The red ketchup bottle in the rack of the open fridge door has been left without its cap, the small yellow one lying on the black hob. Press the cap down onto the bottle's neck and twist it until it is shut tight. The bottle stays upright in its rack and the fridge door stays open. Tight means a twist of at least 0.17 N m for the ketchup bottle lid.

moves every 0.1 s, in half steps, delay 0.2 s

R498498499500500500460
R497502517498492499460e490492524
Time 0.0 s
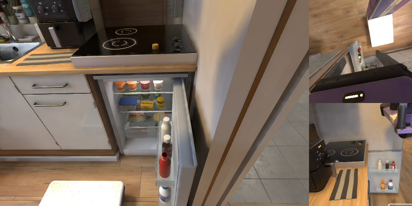C539 R492509309500600500400500502110e460473380

R496512545496478500460e475484560
R495520577491464499478
R496528603489454498500
R496532617488446497500
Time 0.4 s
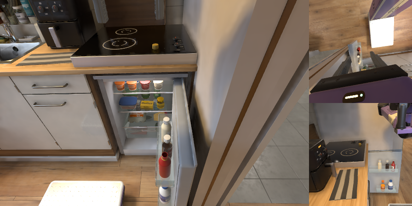C539 R492512318501600497401500486060e455472393

R497532620486444496500
R497532620487446494500
R498534618490446494500
R498534618491444492500e418540588
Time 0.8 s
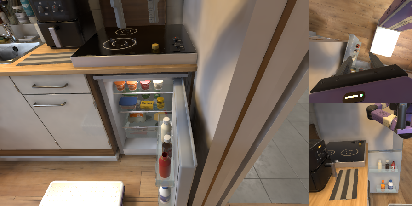C539 R492521349509599488418500442060e440479420

R499532621491444492500
R499532621492446490500
R499532621495446490500
R499532624496444488500
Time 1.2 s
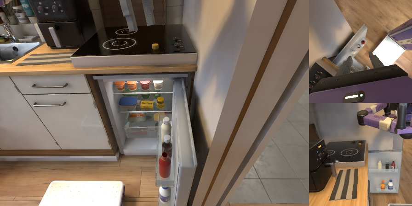C539 R492529376522597487450500413060e420487438

R499532624496444488500e413536543
R499534624498446487500e418536534
R501536625501446487500e429530524
R502536623501444487500e437528518
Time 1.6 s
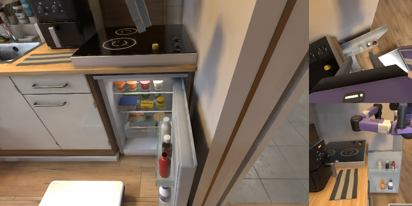C539 R492537404534594497491500400060e400495448

R503540621501444487500e448530513
R506544621503446488500
R507546619506446487500
R509546604506452490500
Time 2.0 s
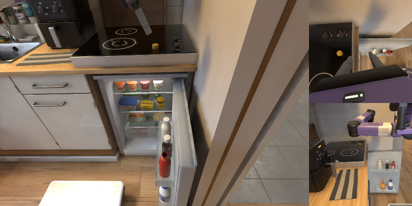C539 R493547432541590514533499406060e388502451

R511544582507460493500
R510534557506472494500
R508524537505482496500
R505512522504488498500
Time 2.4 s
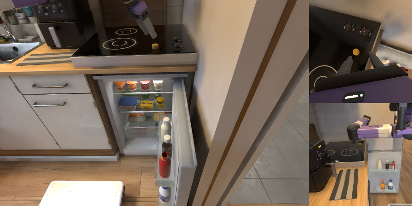C539 R495556448540587527556499417060e386508452

R503502507
hold
hold
hold
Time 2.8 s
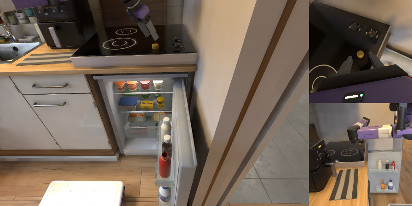C539 R496558451540587530560500420060e387509452

hold
R499496497
R499494497
hold
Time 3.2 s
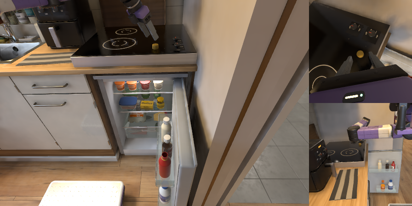C539 R496558450540587530560500420060e387509452

hold
R500500500
R504510505
R510522511
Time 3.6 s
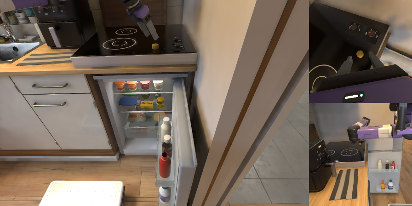C539 R496558451540587530560500420060e387509452

R513532513
R513536513
R511532509
R509524505
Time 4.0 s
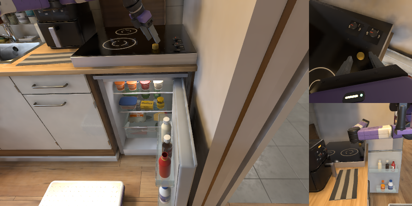C539 R499565453540587530560500420060e389512451

R506518501
R502512501
hold
hold
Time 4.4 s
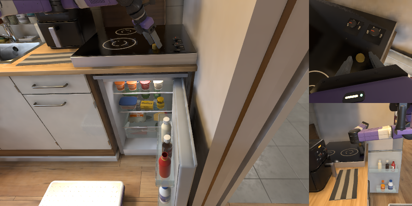C539 R500570454540587530560500420060e390515451

hold
R500496500500500500460
R500498500500500500460
R498498499500500500460
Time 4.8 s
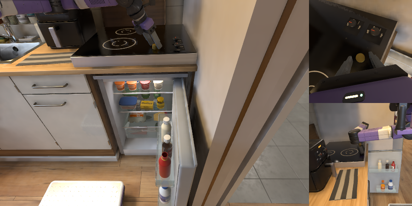C539 R500570455540587530560500420054e389515451

R499498497500500500460
R499496497500500500490
R498496499500500500490
R498484499500500500490
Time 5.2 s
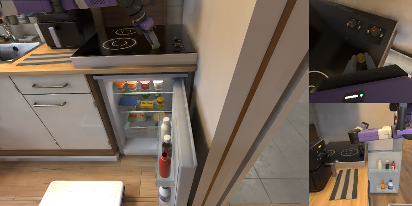C539 R500570454540587530560500420030e390515451

R500464496
R497450477500498500500
R495442450500496500500
R493452428500496500500
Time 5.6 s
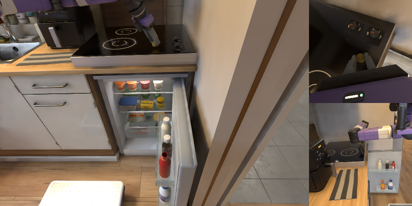C539 R500562451540587530561500421030e390512451

R491476408500494500500e533492492
R490492398500492500500
R490498398500492500500
R490504398499494502500
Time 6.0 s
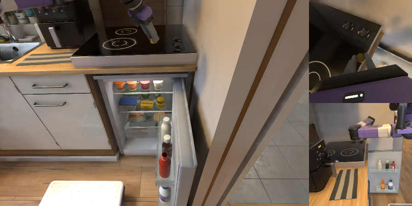C539 R498557431539586533565500424030e396509450

R490504398499494502500
R492510399499492502500
R493518400500492500500
R493526400500494500500e573484465
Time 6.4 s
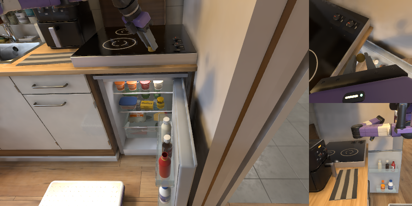C539 R496559408536587534569500428030e409509445

R492532401499494502500e575458461
R494536407499494502500e576470455
R494542410499494502500e575484450
R494548410500494500500e577494444
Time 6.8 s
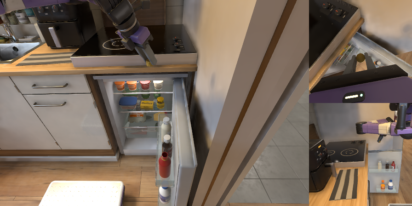C539 R495566389535587536572500431030e426504436

R494554414500494500500
R494558417500494500500e567516436
R496558418498494499500e564508429
R498560419498494499500e558526428
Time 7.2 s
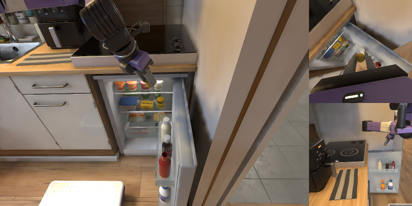C539 R494579370533586538576500435030e442506422

R499564422
R500568427500496500500
R502570431500494500500
R503576434500494500500
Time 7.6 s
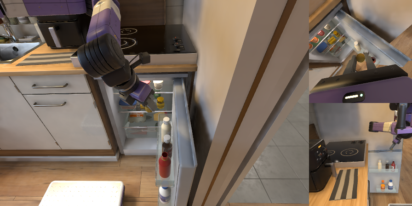C539 R494594353531586539578500438030e453514406

R506580440498496499500
R509584447498498499500
R512586453498498499500
R513582463498498499500
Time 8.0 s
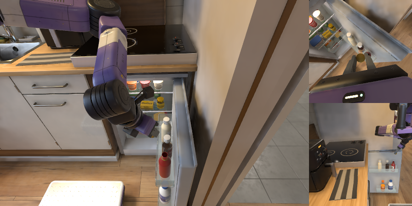C539 R496615338529587541581501441030e458528391

R511572474498498499500
R511558481498498499500
R508542486
R504522493
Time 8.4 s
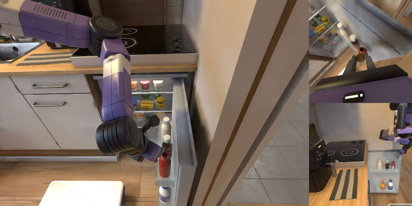C539 R498629333528587541582500443030e458538381

R500506496
hold
hold
R499498502
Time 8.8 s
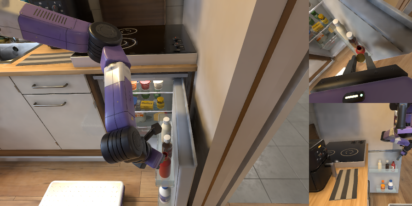C539 R499633332529587541582500443030e458540380

hold
hold
R499498502
hold
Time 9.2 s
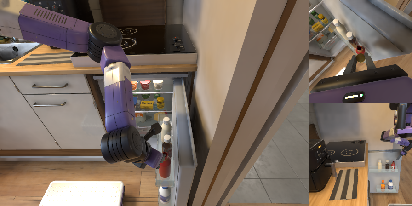C539 R499633332529587541582500443030e458540380

hold
hold
R505500510511500493500
R513504524521500485500e508500467
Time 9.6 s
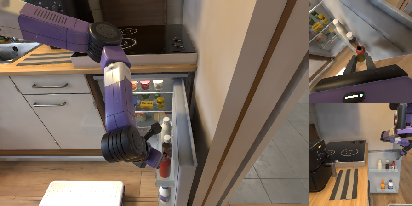C539 R499633332529587541582500443030e458540380

R517510529525498482500
R519512530529500480500
R516514528531500479500
R514514523529500480500
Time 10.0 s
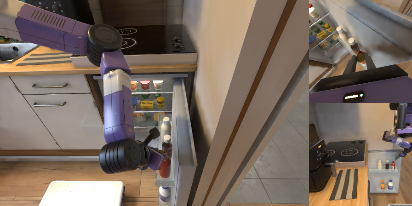C539 R503636339540571558582500443030e459542372

R509516515524500484500
R505518508517500487500
R501516503
R498512499
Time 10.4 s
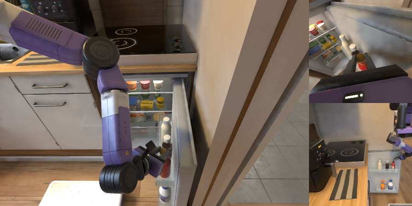C539 R505640342547556568582500443030e457548361

R498508499
R499506502
R501502503
R501500505
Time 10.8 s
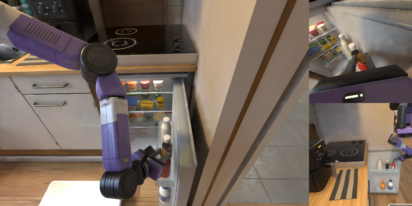C539 R505642342547556568582500443030e456550360

R503502507495500504500
R503502507488500509500
R501502503480500514500
R499502502475500518500
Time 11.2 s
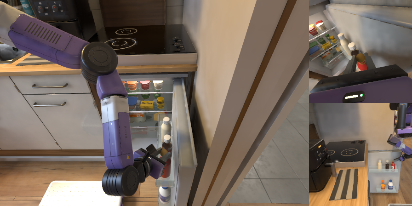C539 R506643344544563564582500443030e456549363

R501502503472500518500
R502502501471500520500
R500504500471500520500
R500504500473500517500
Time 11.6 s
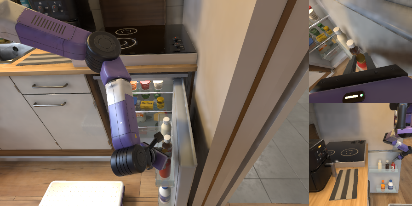C539 R506644344535578552582501443030e457545376

R500502500485500509500
hold
hold
hold
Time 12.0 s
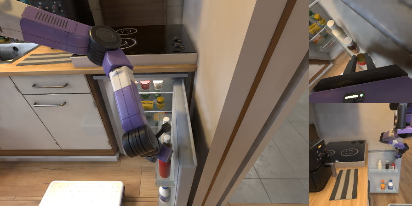C539 R506645344528587541582500443030e455543383

R497504501
R497510501
R496512500
R496510500500504500500
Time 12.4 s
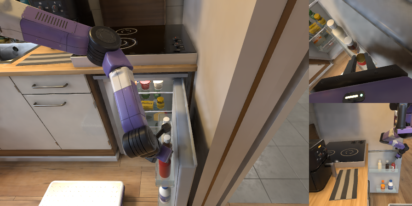C539 R506647344528586542582500443030e455544382

R496510500500516500500e501494510
R496510500500532500500e500486523
R496510500499546502500e497482536
R498510499499556502500e496478542
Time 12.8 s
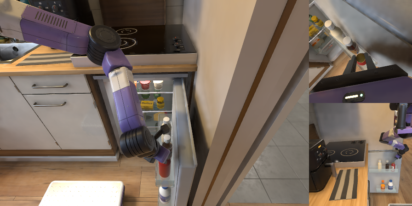C539 R506647344534586538574500433030e455542385

R497510498499558502500e495474544
R497510498499558502500e494472541
R497510498499560502500e492470540
R497510498501560503500e489474540
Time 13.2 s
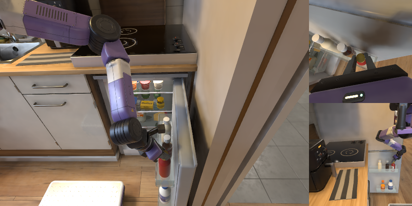C539 R507647344547586520540500408030e455535394

R494510499501560503500e476494551
R494510499499558502500e461514560
R494510499501558503500e457516558
R497510498501560503500e464510548
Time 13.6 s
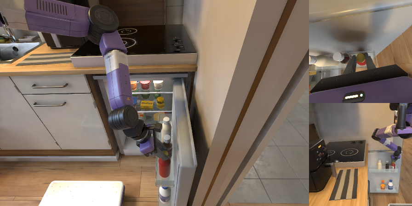C539 R506647343551586495490500400030e449533406

R497510498501560503500e473500537
R496510500501558503500e486490522
R496510500501552503500e499484509
R496510500502542501500e508482498
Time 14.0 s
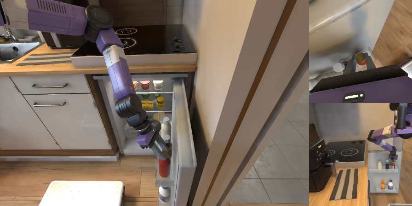C539 R506647343545586476453500412030e443532414

R496510500502524501500e512486491
Re507496493
hold
hold
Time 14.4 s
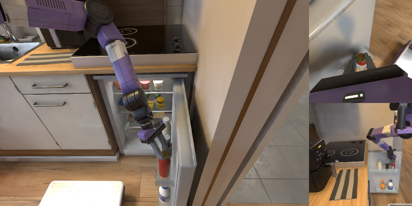C539 R506647343539586468436500423030e444529415

R497504501502500501511
R497500501e496506502
Re496504502
R498500499502494501500
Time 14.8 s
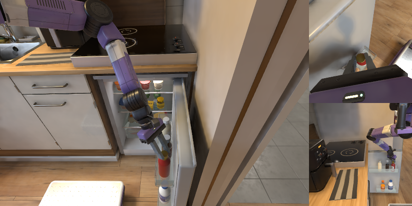C539 R506647343539586468436500423036e444529415

R500498500502468501500e463558515
R499498502500440500500
R501496503500424500500e444608492
R502496504501416498500e471590463
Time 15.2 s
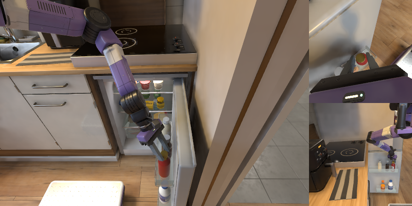C539 R506647343546587482463500407041e436541417

R502498504501414498500e491576445
R501498503501414498500e502570431
R498500503501412498500e527540421
R496500502501412498500e558498416
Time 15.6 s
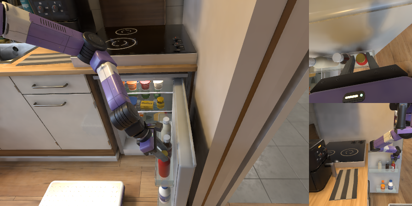C539 R506647344548587509519500402041e433559407

R499498502503412499500e570476412
R497496501503414499500e564476410
R496494500503440499500e540484438
hold
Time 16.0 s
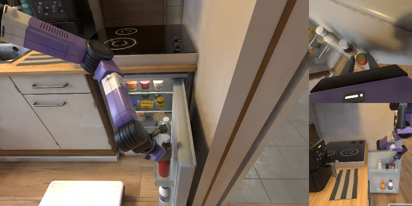C539 R506648344532587538576500435041e446556388

R498498499500496500500
hold
hold
hold
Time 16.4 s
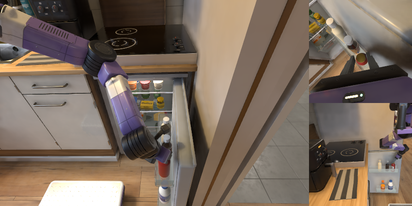C539 R506647344528586541582500443041e448556385

R500498500500500500460
hold
hold
hold
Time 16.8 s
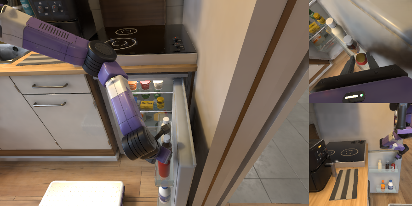C539 R506647344528587541582500443031e448556385

R498498499
R496504500
R496508500500506500500
R496508500500520500500
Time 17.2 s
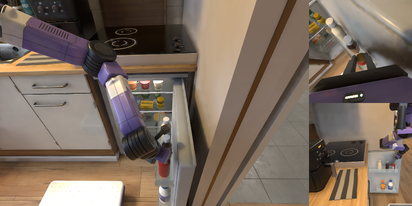C539 R506647344529586542582500443030e448556385

R497510501500536500500
R498510499499548502500
R498510499499556502500e494474548
R498510499499558502500e496468549
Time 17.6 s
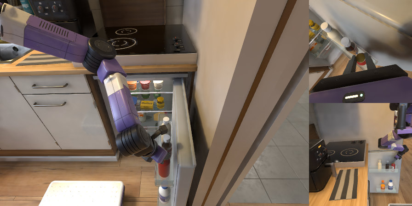C539 R506648344540586531562500421030e447553391

R498510499499558502500e494468548
R497510498499560502500e493466545
R497510498499560502500e493464542
R497510498499558502500e496462537
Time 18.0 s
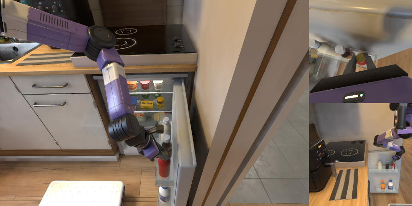C539 R506648344549586514527500404030e446545402

R494510499501558503500e494466534
R494510499501560503500e479484539
R494510499501560503500e471498541
R497510498499560502500e475498534
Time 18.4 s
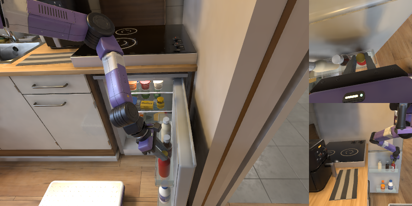C539 R506648343550586492482500402030e444538411

R497510498499558502500e490486520
R497510498502550501500e503480507
R496508500502538501500e511480497
R496508500499520502500
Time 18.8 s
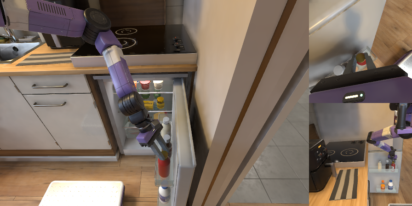C539 R506648343542586472443501418030e441534417

hold
R497508498502502501500
hold
R497508501502500501511
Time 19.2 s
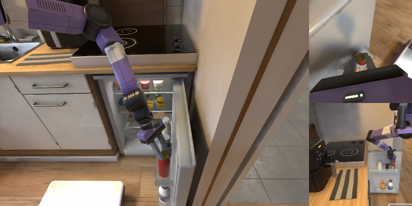C539 R506648343539586468436500423030e442532416

R497504501e497506501
R498500499e497506501
R501496498e497502501
R500496500500490500500
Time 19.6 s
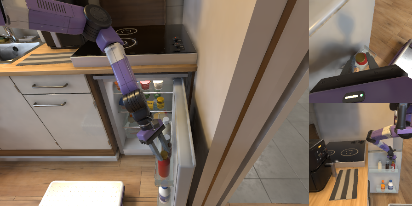C539 R506648343539587469436500423041e441533416

R499498502500458500500
R499496502500428500500e439608500
R502494504501414498500
R502494504501412498500e470598449
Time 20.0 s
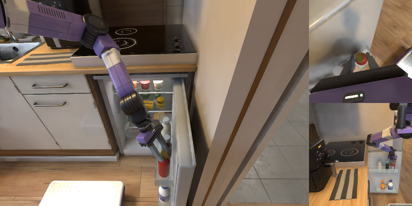C539 R506648343547587485469500405041e433546417

R501496505501412498500
R500498504501412498500e518548424
R496500502501412498500e556504419
R499498502503414499500e574478417
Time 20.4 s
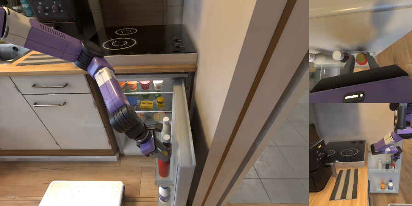C539 R506648344547587513527500404041e431563404

R499496502503414499500e576466413
R497496501503424499500e564464422
R497496498501458498500
R498496499500488500500
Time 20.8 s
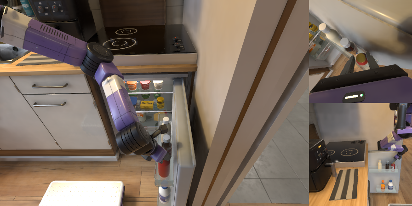C539 R505648345530587540579500439041e446557387

hold
hold
R498498499
R498498499500500500460
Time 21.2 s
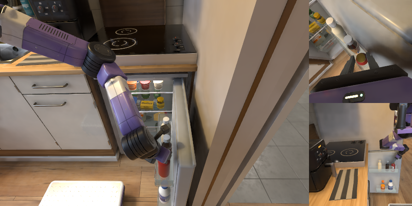C539 R505648344528587541582500443041e447557385

hold
hold
hold
hold
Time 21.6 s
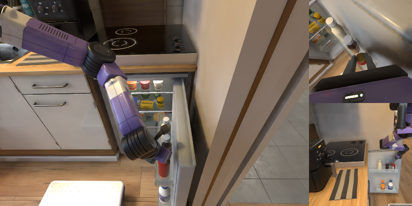C539 R505648344528587541582500443031e447557385

R497502501
R497506501
R496510500500512500500
R497510501500528500500
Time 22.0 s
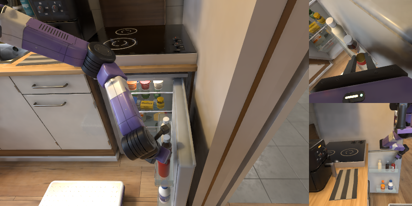C539 R505648344529587541582501442030e447557385

R497512501500542500500e495484539
R498514499500552500500e494478548
R496516500499558502500e491476553
R494518499499560502500e489474552
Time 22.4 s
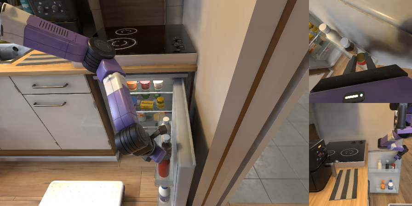C539 R506648344542586530558500418030e446553393

R494520499499560502500e490472548
R494522499498560503500e492470544
R494524499500558504500e495466539
R492524498500558504500e497466531
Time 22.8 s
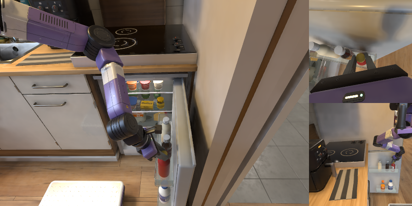C539 R506648344551586508516500401030e445545404

R491526499500560504500e486480534
R489526498501560505500e473498537
R489526498501560505500e474504531
R491526499501560505500e486496519
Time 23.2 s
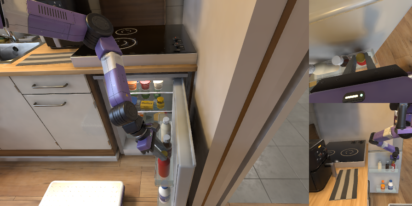C539 R506648343550586489477501403030e441539413

R491526499501554505500e500488507
R493526500502546504500e516480493
R494526499502532504500e517488487
Re514498485
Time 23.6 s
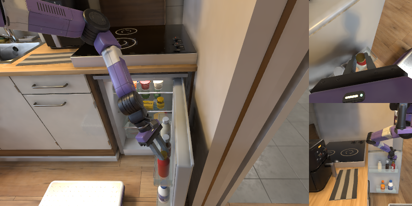C539 R505648343541586469439500421030e440535417

hold
hold
R495514501502502504512e501508494
R497502501e498508499
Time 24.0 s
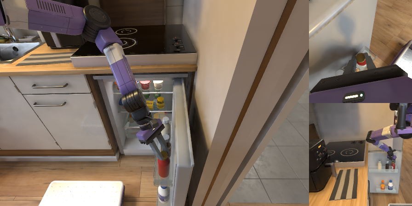C539 R505648343540586467437500423030e440534417

R498500499
R501494498
R497478501e496492507
R491458499e483492520
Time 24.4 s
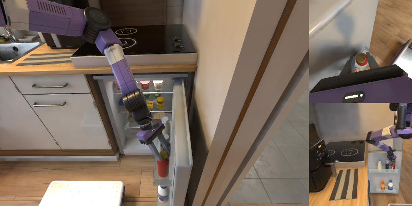C539 R505648343539586468436500423042e440534418

R484440500
R474428500
R464426501
R457432502e480458532
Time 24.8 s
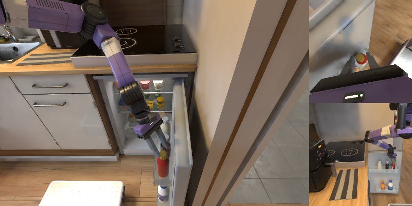C539 R501634343539587468436500423042e436529424

R460438501
R462446500
R471460501
R479472499
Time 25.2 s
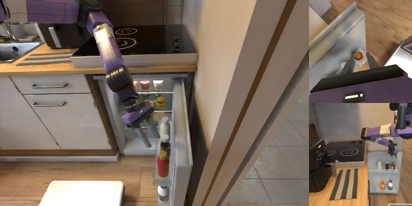C539 R493622344539587468436500423042e431522431

R489484498
hold
R498498499
hold
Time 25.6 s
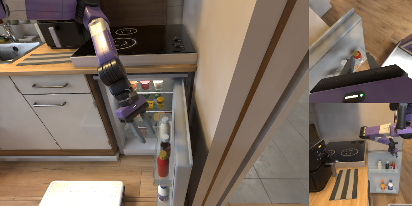C539 R490618344539587468436500423042e429520432

hold
R500498500
hold
hold
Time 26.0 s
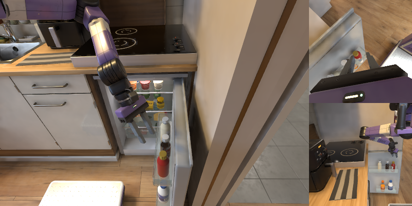C539 R490618344538587468436500423042e429519432

hold
hold
hold
hold
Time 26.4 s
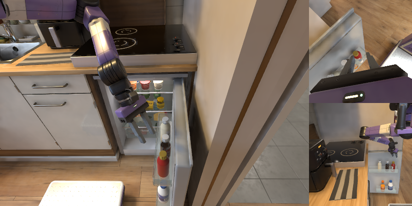C539 R490618344538587468436500423042e429519432

hold
hold
hold
hold
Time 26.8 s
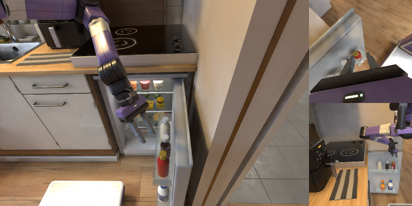C539 R490618344538587468436500423042e429519432

hold
hold
hold
hold
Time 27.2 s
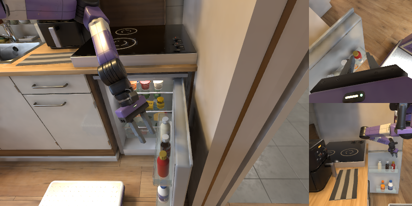C539 R490618344538587468436500423042e429519432

done
